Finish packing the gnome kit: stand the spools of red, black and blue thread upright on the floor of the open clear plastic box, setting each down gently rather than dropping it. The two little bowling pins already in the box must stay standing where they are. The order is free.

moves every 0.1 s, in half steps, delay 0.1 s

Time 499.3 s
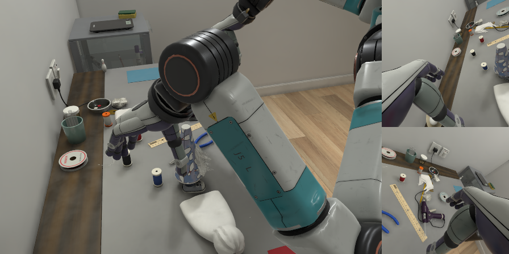C535 R523592467500600500416500554093t515490622i521603619m504605623r487605619l472601598e591547523 L485586347500600500584500446093t515510622i521397619m504395623r487394619l472398598e554596303

hold
R500496500 L500496500
R501486499e501488499 L501486499e496494504
R501474499e506476497 L501476499e496484507
R503464500e507466496 L503466500e498474504
R503458500e507460496 L503458500e497466503
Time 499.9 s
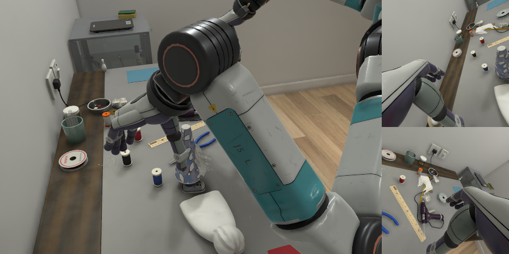C535 R524587467500600500416500554093t515490622i521603619m504605623r487605619l472601598e592542522 L486581346500600500584500446093t515510622i521397619m504395623r487394619l472398598e553592304

R500450500e507456496 L500448500e494458503
R500448500e506452494 L500446500e496454501
R501452499e507452496 L501452499e499456501
R501456499e507456496 L501458499e501460501
R500456500e507456496 L500456500e500458500
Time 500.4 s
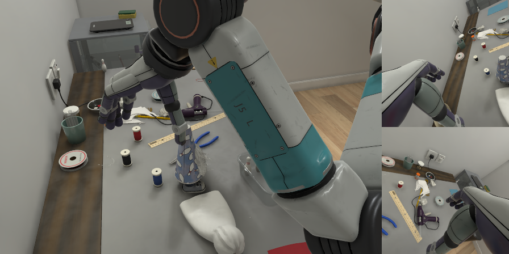C535 R524573467500600500416500554093t515490622i521603619m504605623r487605619l472601598e594529521 L486568346500600500584500446093t515510622i521397619m504395623r487394619l472398598e552580305

R500458500e506458497 L500458500e500460500
R501460501e506460497 L501458501e500462500
R500462500e506460497 L501462501e501464501
R500460500e506458497 L500460500e501462501
R501458499e504458496 L500458500e501460501
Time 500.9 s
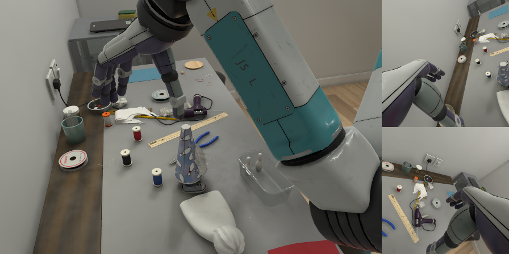C535 R524562467500600500416500554093t515490622i521603619m504605623r487605619l472601598e595518520 L486557346500600500584500446093t515510622i521397619m504395623r487394619l472398598e552569305

R501456501e506456497 L500456500e500458500
R501458501e504458499 L500458500e500460500
R500460500e503460497 L501458499e500462500
R501462499e503462497 L501460499e501464501
R506458497e504460499 L504458499e500462503
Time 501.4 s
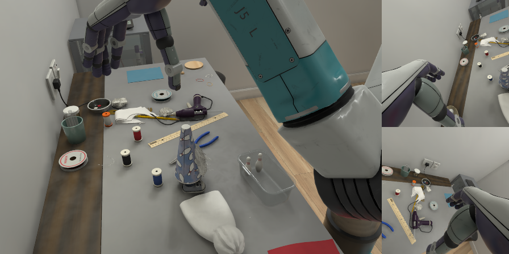C535 R523551468500600500416500554093t515490622i521603619m504605623r487605619l472601598e597506519 L485545347500600500584500446093t515510622i521397619m504395623r487394619l472398598e551557305

R504458499e503460497 L504458499e500464503
R497464500e500462497 L500464500e500466503
R496472501e500466497 L499472499e504472504
R499480499e499476499 L500480497e504480504
R503490497 Le501494504
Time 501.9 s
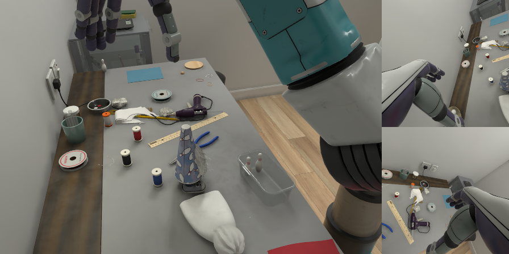C535 R523542467500600500415500553093t515490622i521603619m504605623r487605619l472601598e597497519 L485537346500600500585500447093t515510622i521397619m504395623r487394619l472398598e552549306

hold
hold
L498496504
R504496502
hold
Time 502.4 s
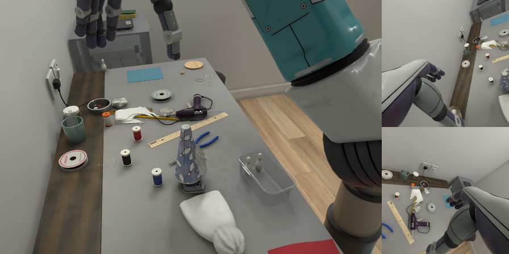C535 R523542468500600500416500554093t515490622i521603619m504605623r487605619l472601598e597497519 L485536346500600500584500446093t515510622i521397619m504395623r487394619l472398598e552549306

L500500500i499500500m500504501r500501500
Li497500500m500521500r500515503l500505503
R500498500 Li496500500m501551487r500544498l502527507
Li495500500m502559471r503566474l506553497
L500498500m502544469r504557459l509560476
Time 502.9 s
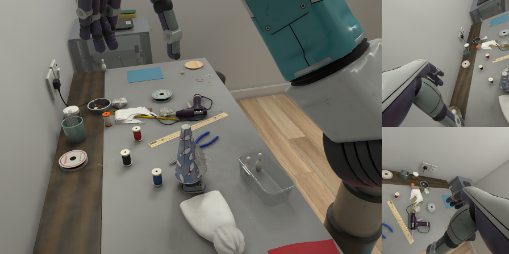C535 R524542467500600500416500554093t515490622i521603619m504605623r487605619l472601598e597497519 L485536347500600500584500446076t515510622i517397619m505441613r487436618l473424606e552549306

Lm501520479r504531465l508542469
Lm501507491r502509479
Lm500504493r500502494l502505487
L501500501t500499500i500501500r500501495l502502493
L495510513500504500500t500495500i500504501e504496493
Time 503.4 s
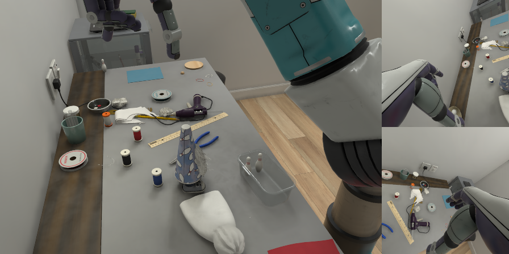C535 R524542467500600500416500554093t515490622i521603619m504605623r487605619l472601598e597497519 L485536347500600500584500446065t515510622i515397619m506463590r491468581l481467574e552549306

L488526528500506500500t500492500i500507502m500500498e510490488
L480542543500510500500t500489500i500509503e506494492
L474554557500514500500t500489500
L470564564500516500500t500489500i500506501
L469566566501516501500t500489500i500506501e485514519
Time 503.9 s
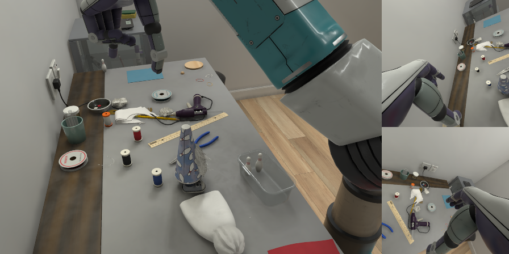C535 R524542467500600500416500554093t515490622i521603619m504605623r487605619l472601598e597497519 L480547358501600500579499439048t515497622i515406621m506463587r491468579l482468570e552547305

L470568567501516501500t500490500i500509501e481518526
L468570568501516501500t500493500e478518529
L468570568501518501500t500495500i500509501e476520533
L470570567501518501500t500496500i500509501
L470570567501516501500t500496500i500509500
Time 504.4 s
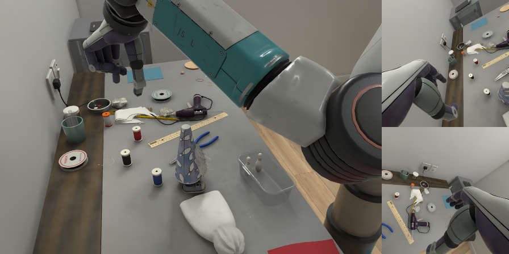C535 R524542467500600500416500554093t515490622i521603619m504605623r487605619l472601598e597496519 L471568378501600500567499426028t515485622i516419623m506463587r491468579l482468570e545552314

L470572567501516501500t500495500i499504500
L469574566501518501500t500501500i499500500
L470576564500518503500t500501500i500501500
L473576562500516503500t500500499
L474578557501516501500t500497500i500499500
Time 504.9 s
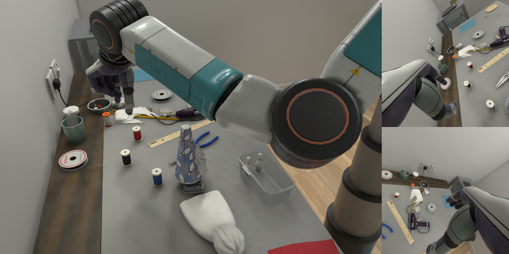C535 R523542467500600500416500554093t515490622i521603619m504605623r487605619l472601598e597497519 L463589395500600499555499416024t515483622i515425623m506463587r491468579l482468570e539560329

L476582553501516501500i499500500
L476584550501516501500
L479588548501516501500i500502500
L482588542501516501500
L485584536499516501500
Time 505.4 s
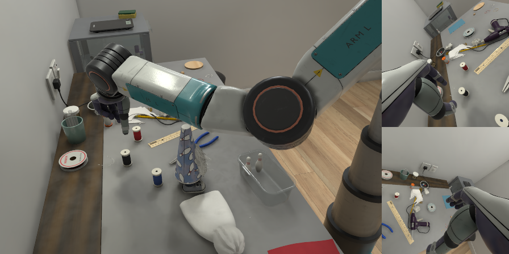C535 R523542467500600500416500554093t515490622i521603619m504605623r487605619l472601598e597496519 L456613409501600501541500409021t515480622i515425623m506463587r491468579l482468570e535566347

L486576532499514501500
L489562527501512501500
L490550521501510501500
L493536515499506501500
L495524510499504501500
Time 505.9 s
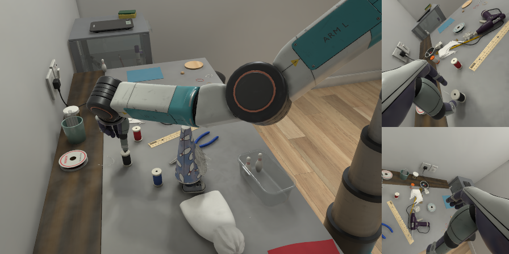C535 R523542467500600500416500554093t515490622i521603619m504605623r487605619l472601598e597496519 L453630416500600500531500405021t515480622i515425623m506463587r491468579l482468570e531566362

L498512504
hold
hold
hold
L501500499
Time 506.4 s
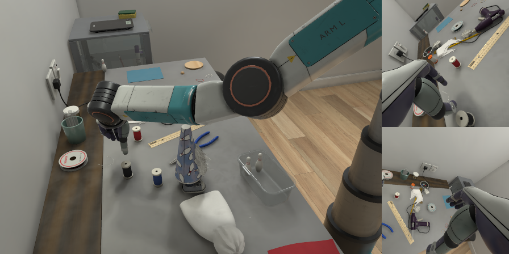C535 R524542467500600500415500553093t515490622i521603619m504605623r487605619l472601598e597496519 L453632416500600500530500405021t515480622i515425623m506463587r491468579l482468570e530565364

hold
L503498494
L506494475
L510494458
L511496451
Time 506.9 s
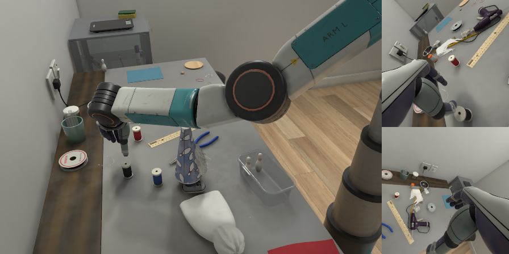C535 R524542468500600500416500554093t515490622i521603619m504605623r487605619l472601598e597497519 L454631412500600500530500405021t515480622i515425623m506463587r491468579l482468570e531566361

L510500455
L508502468
L503502480
hold
hold
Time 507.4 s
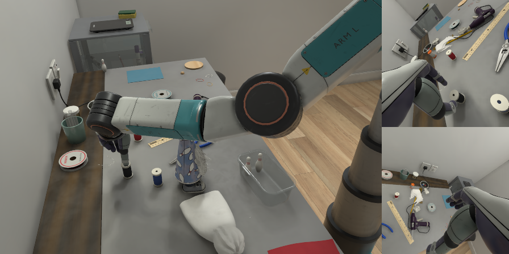C535 R524542467500600500416500554093t515490622i521603619m504605623r487605619l472601598e597496519 L455632403500600500530500405021t515480622i515425623m506463587r491468579l482468570e534567353

hold
L501512501
L501526501
L500530503
L500526500
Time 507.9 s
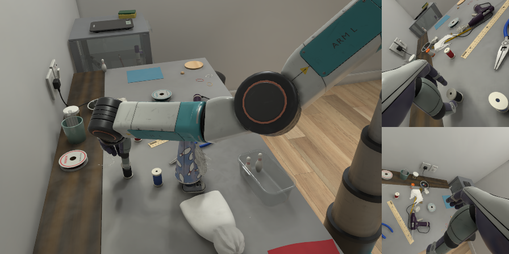C535 R524542467500600500416500554093t515490622i521603619m504605623r487605619l472601598e597496519 L455636404500600500530500405021t515480622i515425623m506463587r491468579l482468570e534568356

L500520500
L500514500
L501506501
L501502499
L501500499
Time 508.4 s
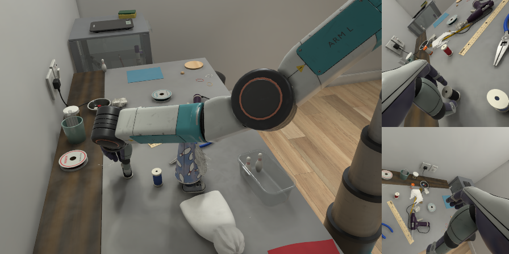C535 R524542467500600500416500554093t515490622i521603619m504605623r487605619l472601598e597496519 L455640404500600500530500405021t515480622i515425623m506463587r491468579l482468570e533568358

Lt500498500i500506500
Lt500495500i500509500
Lt500491500i500509500
Lt500489500i501507499
Lt500495499i501505499
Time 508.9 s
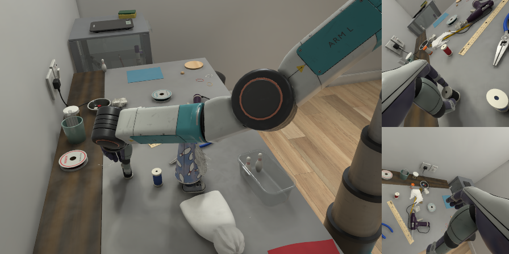C535 R523542467500600500416500554093t515490622i521603619m504605623r487605619l472601598e597496519 L455640404500600500530500405011t515474622i515434623m506463587r491468579l482468570e533568358

Lt500499499i500503500
R501498499 Lt500496498i500508499m500501498r500501497l501500499
Lt501490497i501512498m500502496r500501496l501501496
R499500501 L500500500t501488496i502512497r500501496l502501496
R500500500 L499500499t501486496i502512497m501502496r500501496l502501496
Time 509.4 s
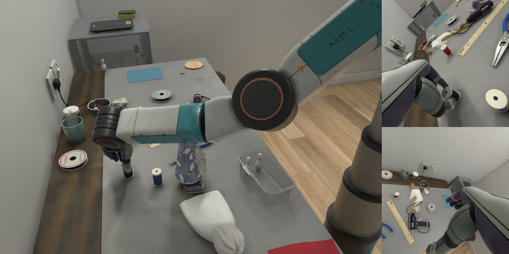C535 R523542468500600500416500554093t515490622i521603619m504605623r487605619l472601598e597497519 L456640404500600500530500405008t515473622i516436622m506465584r491469576l482469567e533568358

Lm501502496r500501496l502500496
Li502513497m500502496r500501496l501501496
R500500500 L501498501m500501496r500501496l501501496
Lm500501496r500501496l500501496
R503498500 Lm500501496r500501496
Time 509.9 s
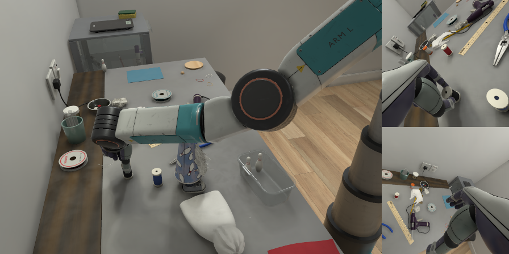C535 R523542468500600500416500554093t515490622i521603619m504605623r487605619l472601598e597497519 L455640404500600500530500405006t515472622i516436622m507467579r492470571l484470562e533568358

Lm500501496r500501496l500500498
Lm500501496r500501496l500499498
hold
Lt502487496m500500497r500500496l500499498
hold
hold
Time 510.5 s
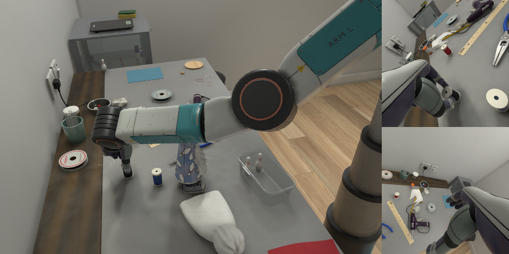C535 R524542468500600500416500554093t515490622i521603619m504605623r487605619l472601598e597496519 L455640404500600500530500405006t515472622i516436622m507468572r492472566l483469557e533568358

L501486499m500500498r500500497
L501470499
L501452499500504500500
L503440497500508500500
L516432476500512500500
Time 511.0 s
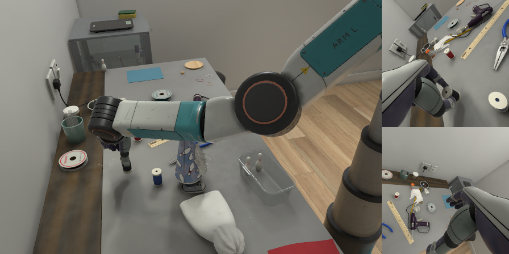C535 R524542468500600500416500554093t515490622i521603619m504605623r487605619l472601598e597496519 L456632403500600500528500404006t516472622i516436622m507468570r492472564l483469556e534568354

L534434454501516499500
L547448433501518499500
L557466421501518499500
L566480421501518499500
R500500503 L570488428500518500500
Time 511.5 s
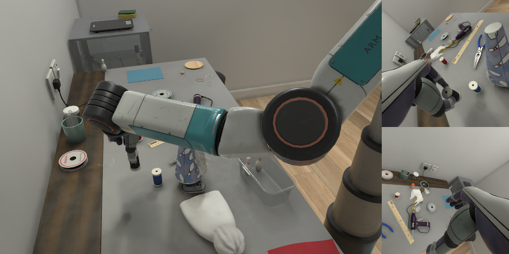C535 R524542467500600500415500553093t515490622i521603619m504605623r487605619l472601598e597496519 L469618386499600500512500401006t516472622i516436622m507468570r492472564l483469556e543565330

L577490436499518499500
L585492441500518497500
L590494450501518499500
L593496459501518499500
L597498466499518499500
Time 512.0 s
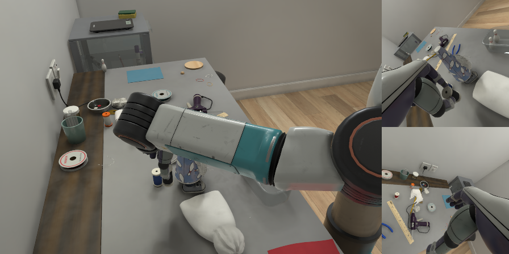C535 R524542467500600500416500554093t515490622i521603619m504605623r487605619l472601598e597497519 L492616371499600500494500400006t516472622i516436622m507468570r492472564l483469556e559561310

L601500473499518499500
L602500480501518499500
L602502489501516499500
L602504500499518499500
L602504511499518499500
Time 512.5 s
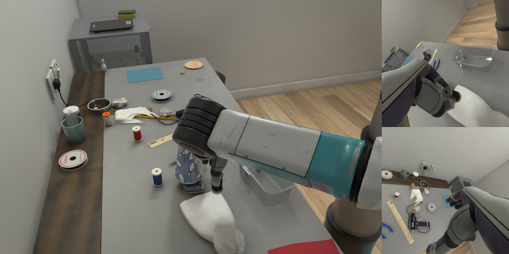C535 R524542467500600500416500554093t515490622i521603619m504605623r487605619l472601598e597497519 L517616367499600500480500402006t516472622i516436622m507468570r492472564l483469556e574557300

L597504524500518497500
L592506536501518499500
L581508545500516500500
R501498499 L571508546500514500500
L558506541501512499500
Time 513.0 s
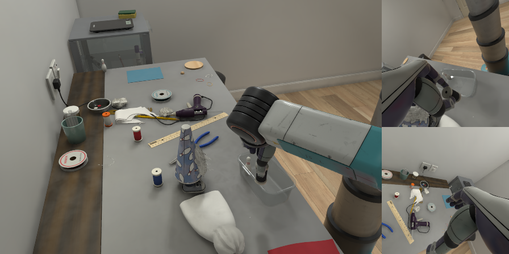C535 R524542467500600500416500554093t515490622i521603619m504605623r487605619l472601598e597496519 L544618377499600500463500407006t516472622i516436622m507468570r492472564l483469556e586557297

R499500501 L544504535501510499500
R499500501 L530502523500506500500
L521500516500504500500
L513500507
hold
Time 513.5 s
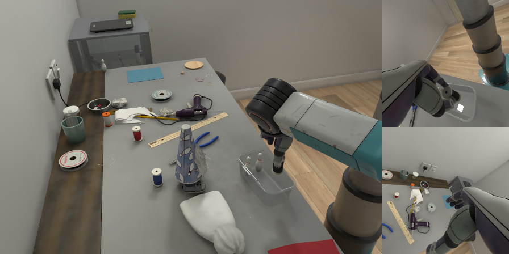C535 R523542467500600500416500554093t515490622i521603619m504605623r487605619l472601598e597496519 L552619383500600500457500410006t516472622i516436622m507468570r492472564l483469556e586559299

hold
hold
L501518501
L503538503
L504546502
L503546500
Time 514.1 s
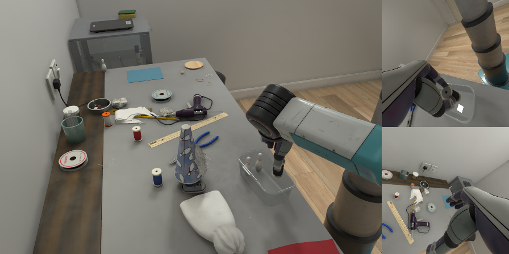C535 R524542468500600500416500554093t515490622i521603619m504605623r487605619l472601598e597497519 L552623383500600500457500410006t516472622i516436622m507468570r492472564l483469556e586560300

L500548500
L500548500e505522517
L500538500e507520516
L501528499e505514511
L500518500
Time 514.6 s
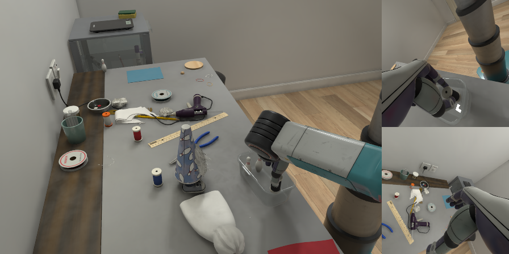C535 R524542468500600500416500554093t515490622i521603619m504605623r487605619l472601598e597497519 L552636383500600500457500410006t516472622i516436622m507468570r492472564l483469556e588566303

L500510500t500491498i501510498r500500499
L500504500t500497499i500503499
Lt500501500i500499500r499500500
Lr499500500
Lt500501500i500499500r500500499
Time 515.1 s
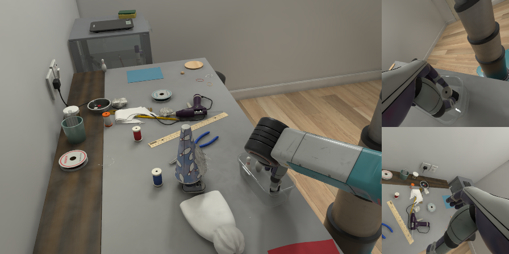C535 R524542468500600500416500554093t515490622i521603619m504605623r487605619l472601598e597497519 L552639383500600500457500410007t516473622i515435622m507468570r492472564l483469556e588567304

Li500499500r500500499
Lt500502500i500499500m500500501r501500500l500500501
Lt500501500i500499500
hold
Li500498500m500499503r499500503l500500502
Li500497500m500498510r499498509l500501506
L501498499m500498508l500500510
L501486499i499498500m500499505r500499505l500500506
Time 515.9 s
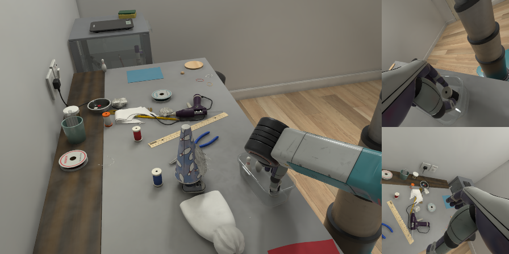C535 R523542468500600500416500554093t515490622i521603619m504605623r487605619l472601598e597497519 L552639383500600500457500410012t515475622i516431623m507467577r492471570l482469560e589567304

L500472500t499503500i499496500m500499503r500499503l500499504
L500450500t500505500i500495500m499499503r500499503l500499502
R500500500 L497434503499498499500l500499502
R499500501 L484426524499490499500m500499503r500499503l500499502
L469426546500482500500t500501500m500499503l500499505e476512512
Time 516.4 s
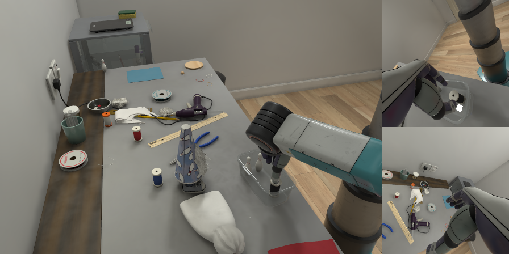C535 R524542467500600500416500554093t515490622i521603619m504605623r487605619l472601598e597497519 L552629383500600500458500409019t515479622i515426623m506465582r492469576l482469566e587563301

L454448565500478500500m500499503e465536536
R501500501 L444474578500476500500m500499503
L433490580500476500500
R500500500 L426498576500478500500
L419500569501478501500e451544574
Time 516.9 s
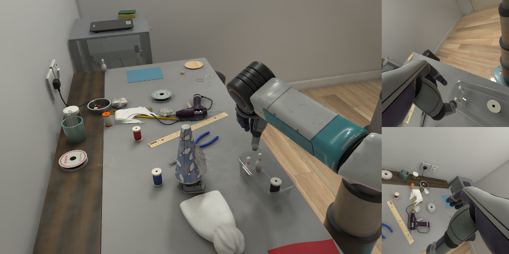C535 R524542468500600500416500554093t515490622i521603619m504605623r487605619l472601598e597497519 L539617401500600499477499403021t515480622i516425623m507464586r492468578l482468570e576572312

L415498561501478501500e456536572
L411498554501478501500e454526571
L407500550501478501500
L404500544501476501500
L403500540501476501500
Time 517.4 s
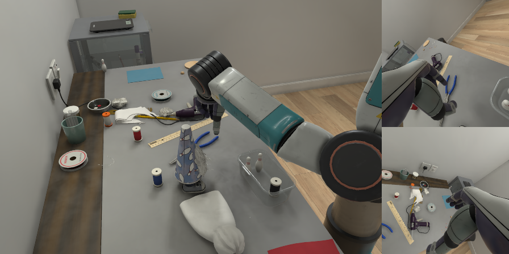C535 R523542468500600500416500554093t515490622i521603619m504605623r487605619l472601598e597497519 L515617418501600499498500400021t515480622i516425623m507464586r492468578l482468570e562580332

L403500540501478501500
L403504540500478500500
L403508540499478501500
L404512541500478503500
L407520544500476503500
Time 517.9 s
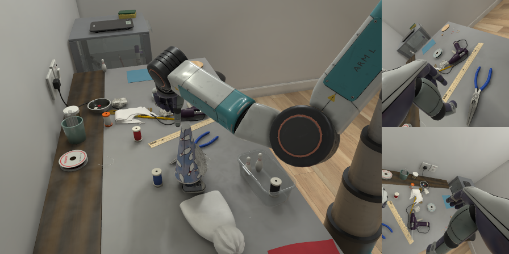C535 R524542468500600500416500554093t515490622i521603619m504605623r487605619l472601598e597497519 L485619430501600499521499402021t515480622i516425623m507464586r492468578l482468570e545579355

L410530544500476503500
L418538542501478501500
L431542538501480501500
L447540534500484503500
L458534529500488503500
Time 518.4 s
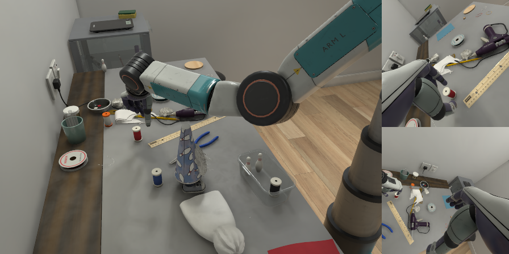C535 R523542467500600500416500554093t515490622i521603619m504605623r487605619l472601598e597497519 L463628442502600500540499409021t515480622i516425623m507464586r492468578l482468570e536571377

L470524520500492503500
L481516512500494503500
L491508505
hold
hold
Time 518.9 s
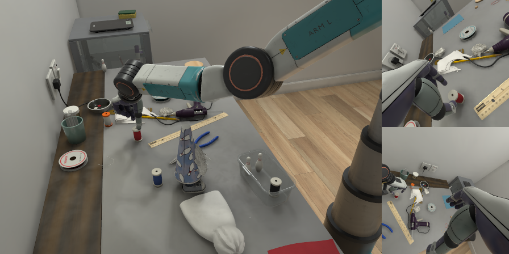C535 R523542468500600500416500554093t515490622i521603619m504605623r487605619l472601598e597497519 L456633446500600500546500411021t515480622i516425623m507464586r492468578l482468570e533567384

hold
L500512500
L500526500
L500528500
L499524499
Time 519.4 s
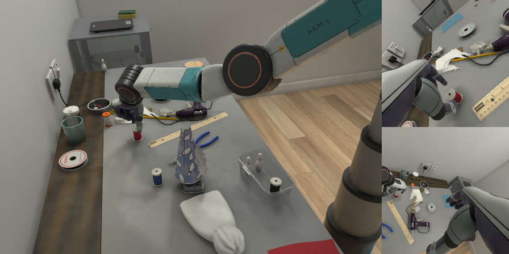C535 R523542468500600500416500554093t515490622i521603619m504605623r487605619l472601598e597497519 L456637446500600500546500411021t515480622i516425623m507464586r492468578l482468570e533566386

L500520500
L501514501
L500506500
L501502499
hold
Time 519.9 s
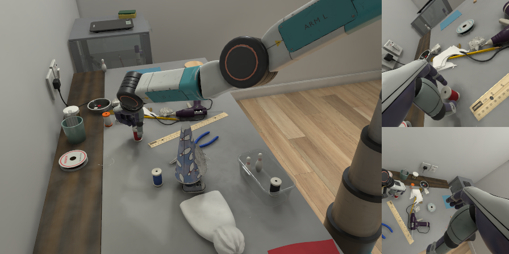C535 R523542468500600500416500554093t515490622i521603619m504605623r487605619l472601598e597497519 L456641447500600500546500411021t515480622i516425623m507464586r492468578l482468570e532564389

Lt500498500
Lt500495500i500503500
R500500500 L500500500t500492500i500507500
R500500503 L500500503t500490500i500509500
Lt500490500i500509500
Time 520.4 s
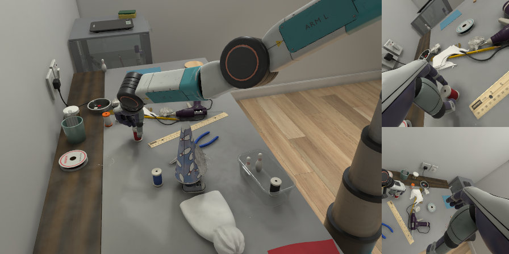C535 R523542467500600500416500554093t515490622i521603619m504605623r487605619l472601598e597497519 L456641446500600500546500411013t515475622i516429623m507464586r492468578l482468570e532564389

Lt500497500i500507499
Li500499500
Lt501495497i501504499m500501498r500501498l501500498
L500500497500498500500t501489496i501508499m500502496r500501496l501501496
Li501510498l502501496
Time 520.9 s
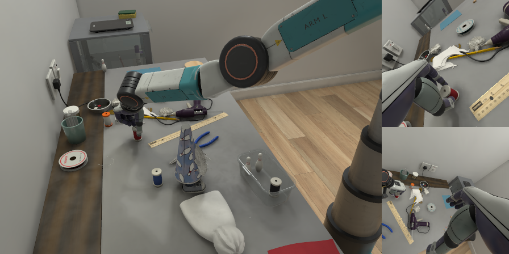C535 R523542468500600500416500554093t515490622i521603619m504605623r487605619l472601598e597497519 L456641447500600500546500411007t516470621i516432623m507465585r492469577l482468569e532564390

Lt500490497i501511498m500502496r500501496l502501496
Lt501489497i502512497m500502496r500501496l502501496
Li502512498m500502496r500501496l501501496
L501498499t501489497m500501496r500501496l501501496
Li501511498m500501496r500501496l500500497
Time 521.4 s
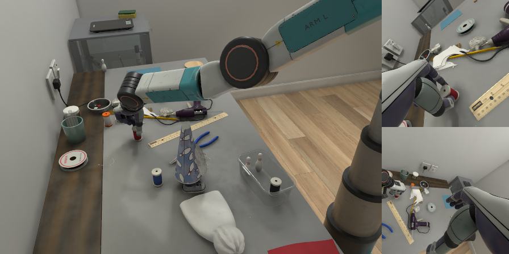C535 R523542468500600500416500554093t515490622i521603619m504605623r487605619l472601598e597497519 L456641446500600500546500411005t515470621i516433623m507467579r492470571l484470562e532564389

Lm500501496r500501496l500500497
L500496500m500501496r500501496
L500486500m500501496r500501496l500500498
L500472500500502500500
L501450499500506500500m500500497r500500497l500499499
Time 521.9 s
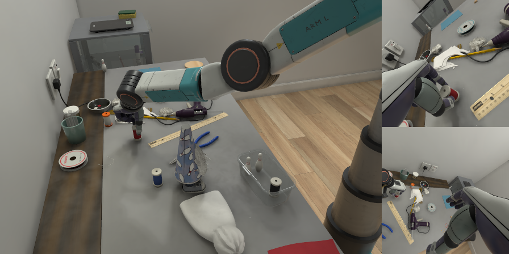C535 R523542468500600500416500554093t515490622i521603619m504605623r487605619l472601598e597497519 L456638446500600500546500411004t515470622i515434623m507469573r492472567l483470558e532565387

R501498499 L507432496500510500500
L527426482500514500500
R501500499 L552430467500518500500m500499498r499499497l501500500
R500500497 L571450452501520499500
L585468444501522499500
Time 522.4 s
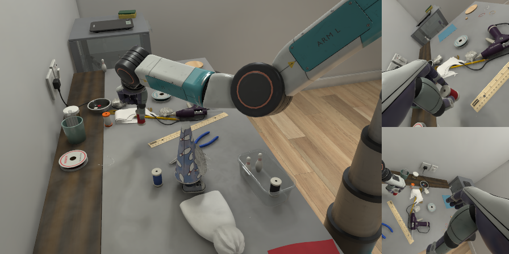C535 R524542467500600500416500554093t515490622i521603619m504605623r487605619l472601598e597497519 L466621440499600500533500406005t515470622i515434623m507468570r492471564l483469557e538573369

L593482447500522497500
L596488450500520497500
L597492455500520497500e552524426
R501498501 L600496457501522499500e551518432
L600498460501522499500e551510432
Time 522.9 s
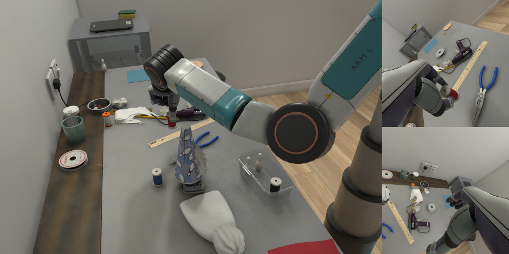C535 R523542467500600500416500554093t515490622i521603619m504605623r487605619l472601598e597497519 L490617428500600500516500401005t515470622i515434623m507467570r492471564l483469557e548580351

L600498460499522499500e550504433
L601500462499522499500e550502436
L601502462500520497500
L599502456500520497500
L596502450501522499500
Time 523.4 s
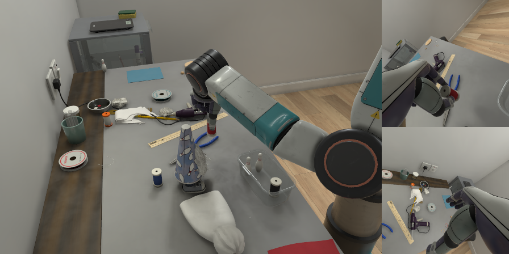C535 R523542468500600500416500554093t515490622i521603619m504605623r487605619l472601598e597497519 L520617416500600500494500400005t515470622i515434623m507467570r492471564l483469557e565580329

L591504444500522500500
L584506437499520499500e554470432
L571506430500518497500e551464435
L556508428500518497500e543458437
L540508437500516500500
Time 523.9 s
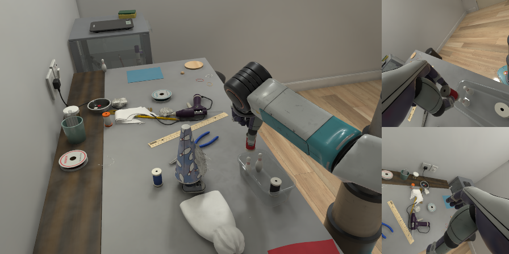C535 R524542467500600500416500553093t515490622i521603619m504605623r487605619l472601598e597497519 L541619397500600500475500403005t515470622i515434623m507467570r492471564l483469557e579571310

R500500500 L530506450500512500500
L522504462499508499500
L513504473499506499500
L506502486
hold
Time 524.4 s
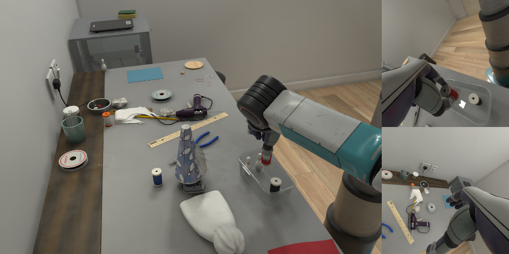C535 R523542467500600500416500554093t515490622i521603619m504605623r487605619l472601598e597497519 L546620388500600500468500405005t515470622i515434623m507467570r492471564l483469557e584564303

hold
L503518497
L504538496
L503546497
L500546500
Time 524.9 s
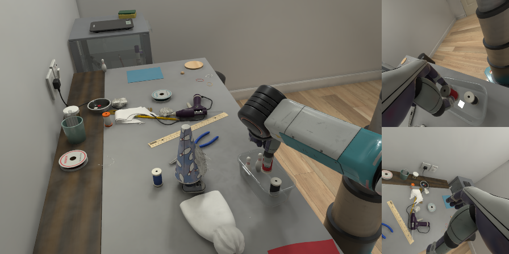C535 R524542467500600500416500554093t515490622i521603619m504605623r487605619l472601598e597497519 L547625388501600500468500405005t515470622i515434623m507467570r492471564l483469556e585565303

L501548501
L501548499
L501540499
L501530499
L500518500e508510509
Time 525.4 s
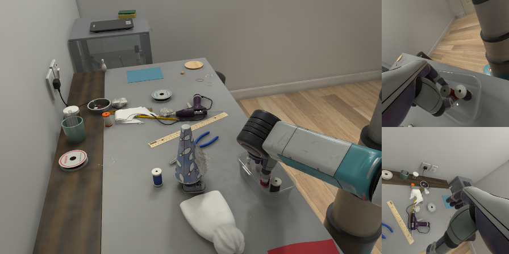C535 R523542468500600500416500554093t515490622i521603619m504605623r487605619l472601598e597497519 L547638388501600500468500405005t515470622i515434623m507467570r492471564l483469557e586569307

L503510500t500492498i501508499r500500499l500500501
R499500501 L500504500t500497499i500503499l500500501
R499500501 Lt500501500i500499500r499500500l501500500
Lr499500500l501500500
Lt500501500i500499500r500500499
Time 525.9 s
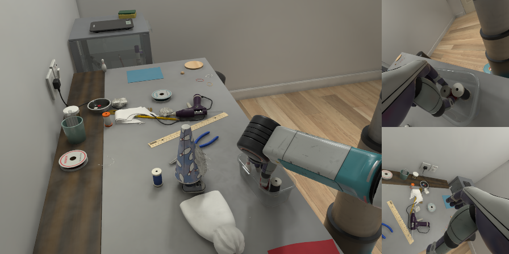C535 R524542468500600500416500554093t515490622i521603619m504605623r487605619l472601598e597496519 L547640388500600500468500405007t515472622i515432623m507467570r492471565l483469556e587571308

Li500499500r500500499
R500500500 Lt500502500i500498500
hold
Li500499500m500500501r500500501l500500501
Lt500502500m500498505r500499505l500500505
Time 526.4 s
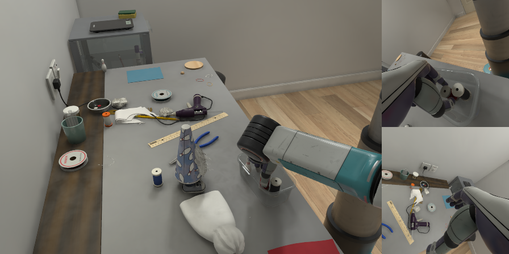C535 R523542468500600500416500554093t515490622i521603619m504605623r487605619l472601598e597497519 L547640388500600500468500405010t515474622i515430623m507467570r492471565l483469556e587571308

Lm500499510r500499506l500501507
Li500499500m500500510l500499507
Lm499498509r500500506l500499505
Lr499500505
Lm499497505r499500504l500499502
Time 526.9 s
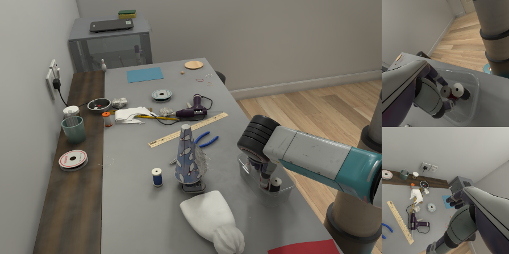C535 R523542468500600500416500554093t515490622i521603619m504605623r487605619l472601598e597497519 L547640388500600500468500405013t515475622i515430623m506465583r492471574l482469565e587571308

Lm500499503r499498504l500499506
Lr500498503
L500498500m500500502
L500486500l500499502
L501470499t501502500i500498500
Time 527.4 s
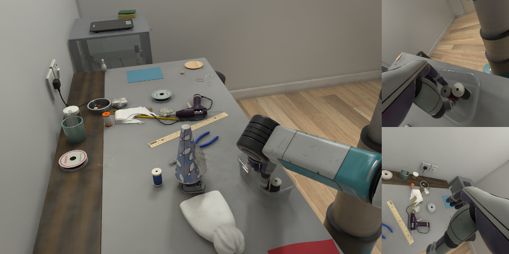C535 R523542468500600500416500553093t515490622i521603619m504605623r487605619l472601598e597497519 L547640388501600500468500405013t515475622i515430623m506464586r491469578l482468570e587571308

L501448499t501505500i500495500
L499428501500498500500t500505500
L496410501500494500500e494474479
R501498499 L490400495500492500500e492472477
L473400487500490500500
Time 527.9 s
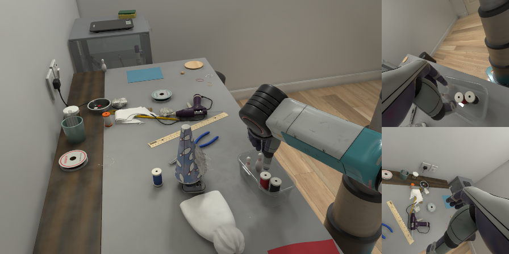C535 R524542468500600500416500554093t515490622i521603619m504605623r487605619l472601598e597497519 L546618388500600500472500404021t515480622i515425623m506464587r491468578l482468570e585563302

L455410476500490500500
L433430467500490500500
L418450457500488500500
L408466449500488500500
L405476447500490500500
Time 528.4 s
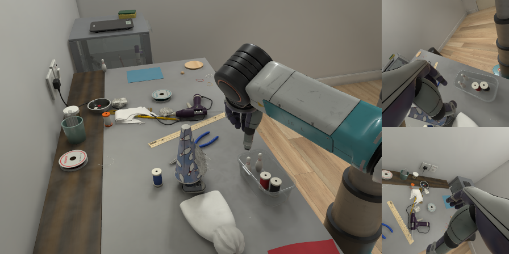C535 R523542467500600500416500554093t515490622i521603619m504605623r487605619l472601598e597497519 L530601379500600500481500402021t515480622i515425623m506464587r491468578l482468570e579557299

L405486444500490500500
L405492444500490500500
L405500447499490501500
L405508455499490501500
L407526478499490501500
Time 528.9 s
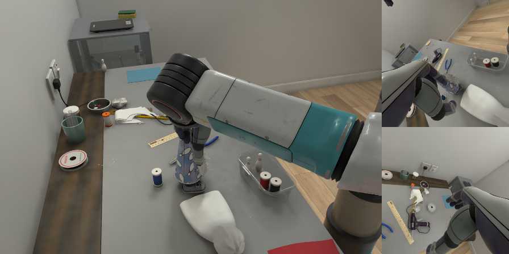C535 R523542467500600500416500554093t515490622i521603619m504605623r487605619l472601598e597497519 L503599364500600500490500400021t515480622i515425623m506464587r491468578l482468570e568553300

L412542506499490501500
L428556538
L449564559
L465570577
L474570583
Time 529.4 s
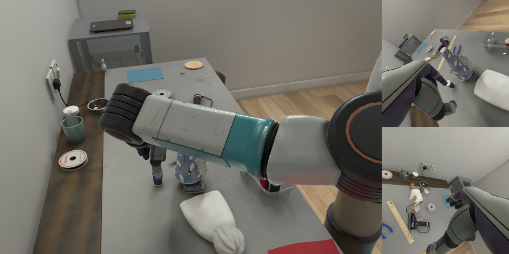C535 R524542467500600500416500554093t515490622i521603619m504605623r487605619l472601598e597497519 L482615374500600500496500400021t515480622i515425623m506464587r491468578l482468570e550559316

R500500500 L479566580
L484558573
L486548563
L490538551
L493528537
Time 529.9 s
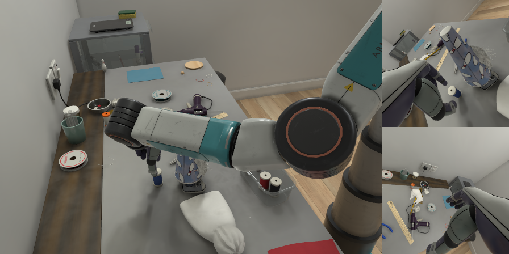C535 R523542467500600500416500554093t515490622i521603619m504605623r487605619l472601598e597497519 L478630392500600500496500400021t515480622i515425623m506464587r491468578l482468570e544569333

L495518524
L498508513
hold
hold
hold
L500512500
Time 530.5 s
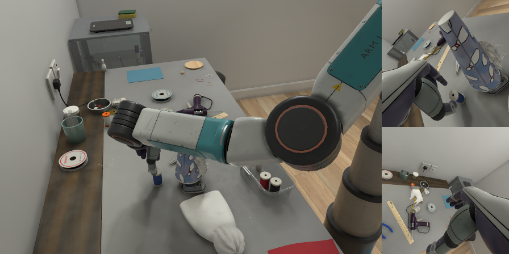C535 R523542467500600500416500554093t515490622i521603619m504605623r487605619l472601598e597497519 L477633396500600500496500400021t515480622i515425623m506464587r491468578l482468570e543570337

L499526501
L500530503
L501526501
L501520499
L501514499
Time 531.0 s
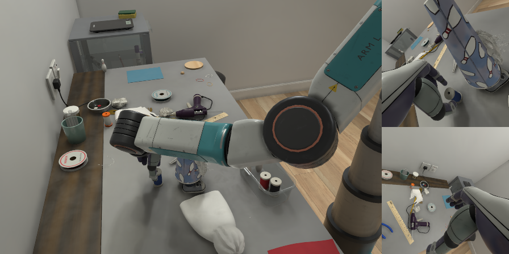C535 R523542467500600500416500554093t515490622i521603619m504605623r487605619l472601598e597497519 L477639396500600500496500400021t515480622i515425623m506464587r491468578l482468570e543572340

L500506500
hold
hold
Lt500498500i500502500
Lt500494500i500506500
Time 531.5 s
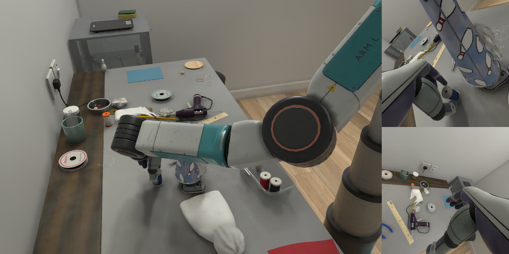C535 R523542468500600500416500554093t515490622i521603619m504605623r487605619l472601598e597497519 L477641396500600500496500400021t515480622i515425623m506464587r491468578l482468570e543572341

L501498499t500491500i500509499
Lt500489500i500510499
Lt500491500i500505499
Lt500501500i500497500
Lt500498499i500502500m500500499r500501498l500500499
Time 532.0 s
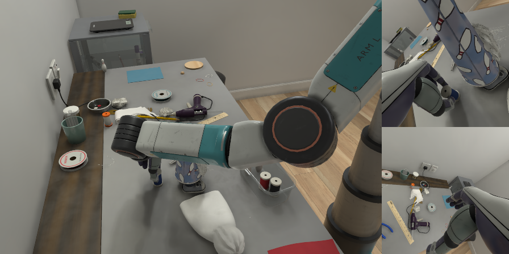C535 R523542467500600500416500554093t515490622i521603619m504605623r487605619l472601598e597497519 L477641396500600500496500400008t515471622i515433623m506464587r491468578l482468570e543572340

Lt501494497i501508499m500502496r500501496l501501497
Lt501489496i501511498l502501496
Lm500502496r500501496l502501496
Lt501489497i501511498m501502496r500501496l502500496
Lm501502496r500501496l501501496
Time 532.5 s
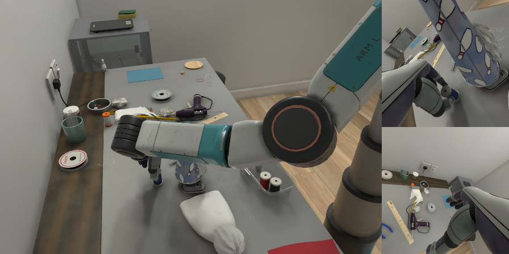C535 R523542468500600500416500554093t515490622i521603619m504605623r487605619l472601598e597497519 L477641396500600500496500400006t515470621i515434622m506466583r492470575l483469566e543572341

Lm500501496r500501496l501501496
L500498500m500501496r500501496l500501496
L500486500m500501496r500501496
L500472500500502500500m500501496r500501496l500500498
L501452499500510500500m500501496r500501496l500499498
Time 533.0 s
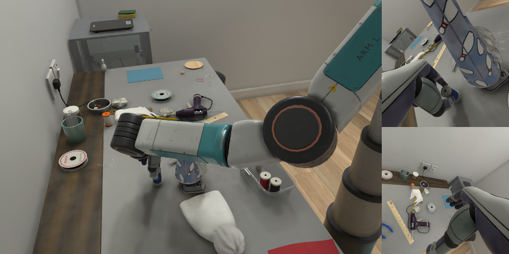C535 R523542467500600500416500554093t515490622i521603619m504605623r487605619l472601598e597497519 L477639396500600500496500400005t515470621i515434623m507468577r492471569l483470560e543572340

L503434500501518499500
L504420504501526499500m500500496r500500496l500499498
L508416512499534499500
L520424527499536499500
L534436545500536500500m500499498r500499497
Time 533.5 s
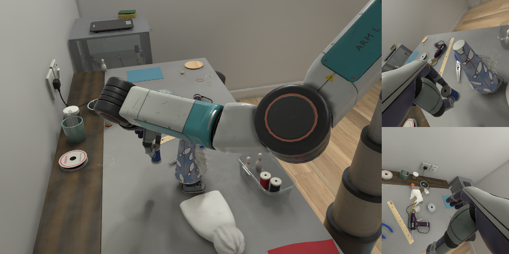C535 R523542468500600500416500554093t515490622i521603619m504605623r487605619l472601598e597497519 L479618399500600500469500405005t515470621i515434623m507468572r492472565l483469556e538565338

L548454556500536500500
L555470564501536499500
L561482561501536499500
L569486550500536500500
L581488530499536499500
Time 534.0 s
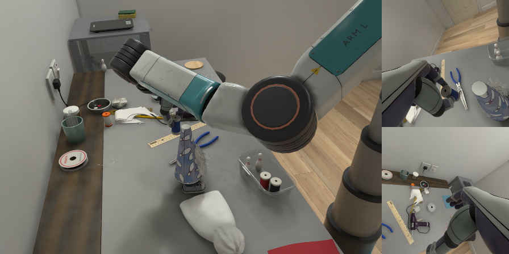C535 R523542468500600500416500554093t515490622i521603619m504605623r487605619l472601598e597497519 L492610413499600500441500419005t515470621i515434623m507467570r492471564l483469556e536565343

L587492514500536497500
L586496495501536499500
L587498481500536500500
L587502473499536499500
L583506468500536497500
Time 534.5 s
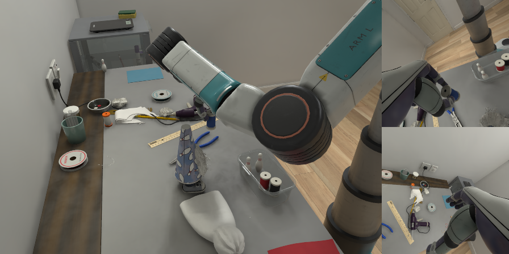C535 R523542467500600500416500554093t515490622i521603619m504605623r487605619l472601598e597497519 L518609413499600500415499447005t515470621i515434623m507467570r492471564l483469556e540568337

L582512464501536499500
L577518460500534500500
L570526458499534499500
L562534458500534497500
L552534462499528499500
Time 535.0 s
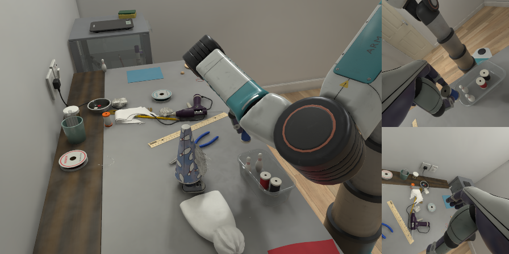C535 R524542467500600500416500554093t515490622i521603619m504605623r487605619l472601598e597497519 L539615402500600500403500477005t515470621i515434623m507467570r492471564l483469556e547567328

L541528467500522500500
L529520475500518500500
L519514485500512500500
L510508493
hold
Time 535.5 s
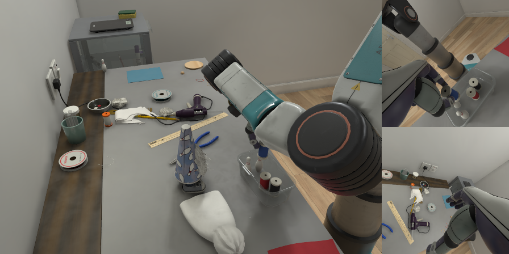C535 R523542467500600500416500554093t515490622i521603619m504605623r487605619l472601598e597497519 L546620396500600500400500492005t515470621i515434623m507467570r492471564l483469556e549567324

L500498500499500499500
hold
Lt500490497i502511498
L500502500
L501518499
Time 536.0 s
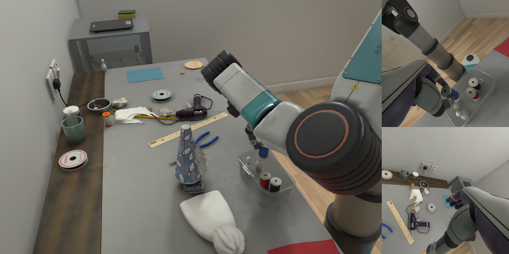C535 R523542468500600500416500554093t515490622i521603619m504605623r487605619l472601598e597497519 L546620396501600500400500491005t515470621i515434623m507467570r492471564l483469556e549567324

L503534497
L500544497
L499548501
L499548501
L500546500
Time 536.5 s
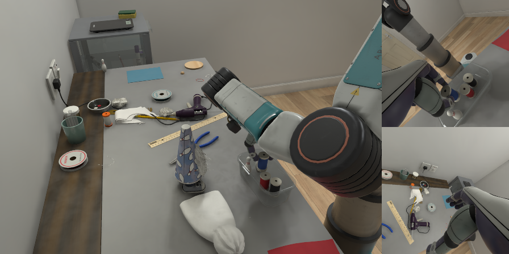C535 R523542468500600500416500554093t515490622i521603619m504605623r487605619l472601598e597497519 L546632396501600500400501492005t514470621i516434623m507467570r492471564l483469556e551570326

L501538499
L501528499
L501518499
L501510499t502493498i501508498r500500499
Lt500498500i500503500
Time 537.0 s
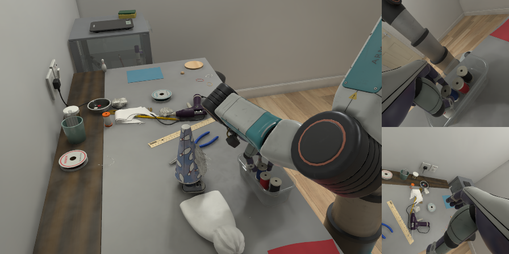C535 R523542467500600500416500554093t515490622i521603619m504605623r487605619l472601598e597497519 L546639396501600500400501492005t514470621i516434623m507467570r492471564l483469556e553572328

Lt500501500i500499500r499500500
Lr499500500
Lt500501500i500499500r500500499
Li500499500r500500499
Lt500502500i500498500m500500501r500500501l500500501
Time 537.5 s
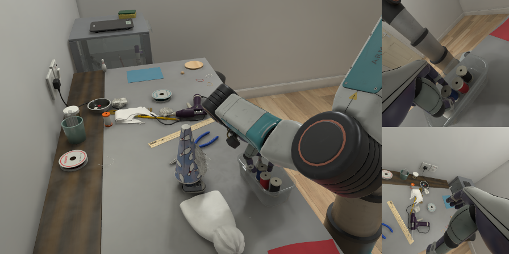C535 R523542467500600500416500554093t515490622i521603619m504605623r487605619l472601598e597497519 L546640396500600500400500492008t514472622i516432623m507467570r492471564l483469556e553572328

Lr500500501
Li500499500m500500503r500500503l500500502
Lt501501500m500499507r500499507l500501505
Lt501501500m500498510l500500510
Li499499500m500498507r499498509l500499507
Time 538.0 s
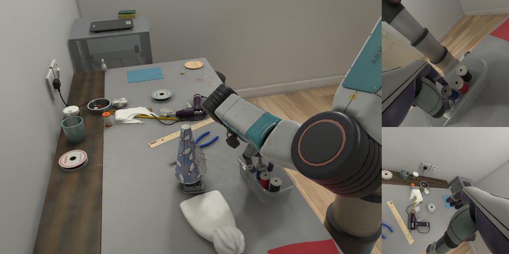C535 R523542468500600500416500554093t515490622i521603619m504605623r487605619l472601598e597497519 L546640396501600500400501492011t515474622i516430623m507466577r492471570l482469561e553572328

Lt500501500m499497505r500499503l500499504
Lm499498506r500499503l500499502
Lr500499503l500499505
Lm500500504l500499505
hold
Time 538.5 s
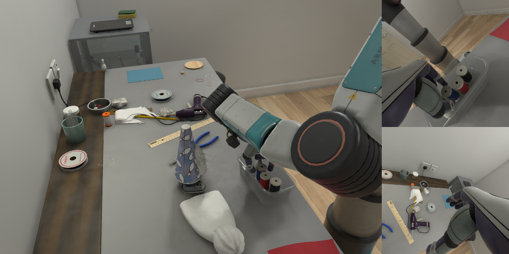C535 R524542468500600500416500554093t515490622i521603619m504605623r487605619l472601598e597497519 L546640396500600500400500492014t515475622i515429623m506464585r492469576l482468568e553572328

L501498499m500500501
L501488499
L500476500501500501500l500500501
L500458500
L500442500t500501500e495488489
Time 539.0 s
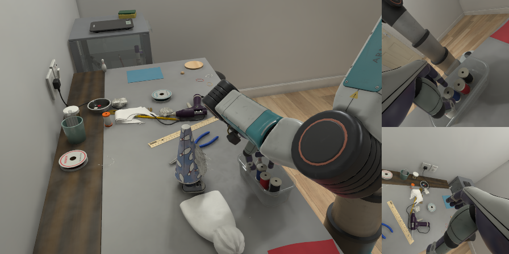C535 R523542467500600500416500554093t515490622i521603619m504605623r487605619l472601598e597497519 L546636396500600500400500492014t515475622i515429623m506464586r492468578l482468570e552571327

L496424493t500504500i500496500
L491418481t500508500i500493500
L474438458t500510501i500490500
L458468435t500512500i500489499
L450488421
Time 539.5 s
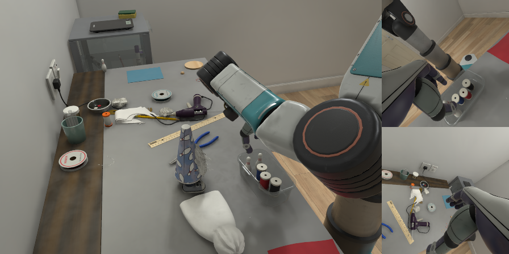C535 R524542468500600500416500554093t515490622i521603619m504605623r487605619l472601598e597497519 L540618387500600500400500492028t515485622i515420623m506464586r492468578l482468570e549560317

L448496417i500495500
L447498415t500502500
L448498417
L454494425
L458490435
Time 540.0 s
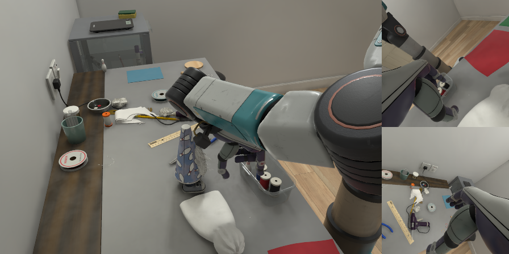C535 R524542467500600500416500554093t515490622i521603619m504605623r487605619l472601598e597497519 L527617367500600501400500491036t515490622i515415623m506464586r492468578l482468570e549548308

L466488447
L473486457
L482488470
L488490478
hold
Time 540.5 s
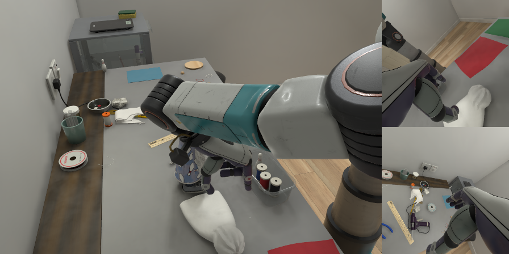C535 R523542467500600500415500553093t515490622i521603619m504605623r487605619l472601598e597497519 L519614354500600500400500491036t515490622i515415623m506464586r492468578l482468570e548540304

L500498497
L500500503
hold
hold
hold
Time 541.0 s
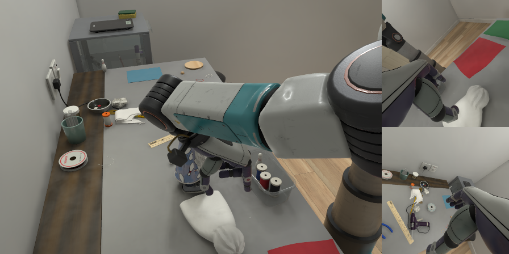C535 R523542468500600500416500554093t515490622i521603619m504605623r487605619l472601598e597497519 L519613354500600500400500492036t515490622i515415623m506464586r492468578l482468570e548539304

L500500500
L501500499
hold
L501498499
hold
hold
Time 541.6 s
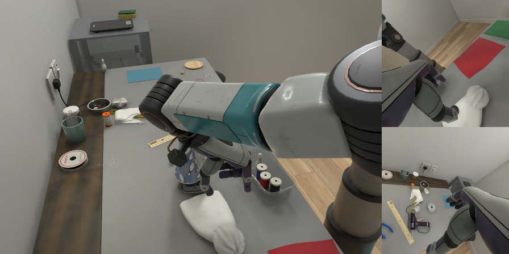C535 R523542467500600500416500554093t515490622i521603619m504605623r487605619l472601598e597497519 L519613354500600500400500492036t515490622i515415623m506464586r492468578l482468570e548539304

hold
hold
hold
hold
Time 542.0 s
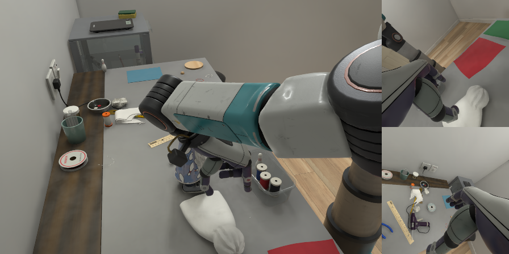C535 R523542467500600500416500554093t515490622i521603619m504605623r487605619l472601598e597497519 L519613354500600500400500492036t515490622i515415623m506464586r492468578l482468570e548539304

hold
hold
hold
hold
hold
hold
hold
hold
hold
L500500500
hold
hold
L501498499
hold
hold
hold
hold
hold
hold
hold
hold
hold
hold
hold
hold
hold
hold
hold
L503498500
hold
hold
hold
L499500501
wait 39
R503498497
hold
hold
hold
hold
hold
hold
hold
hold
hold
hold
hold
hold
hold
hold
hold
hold
hold
hold
hold
hold
hold
hold
R499500499
hold
hold
hold
hold
hold
hold
hold
hold
hold
hold
hold
hold
hold
hold
hold
hold
L503498500
R503498500
R500500503
L499500501
hold
hold
hold
R500498500
hold
hold
hold
hold
hold
R501500499
done
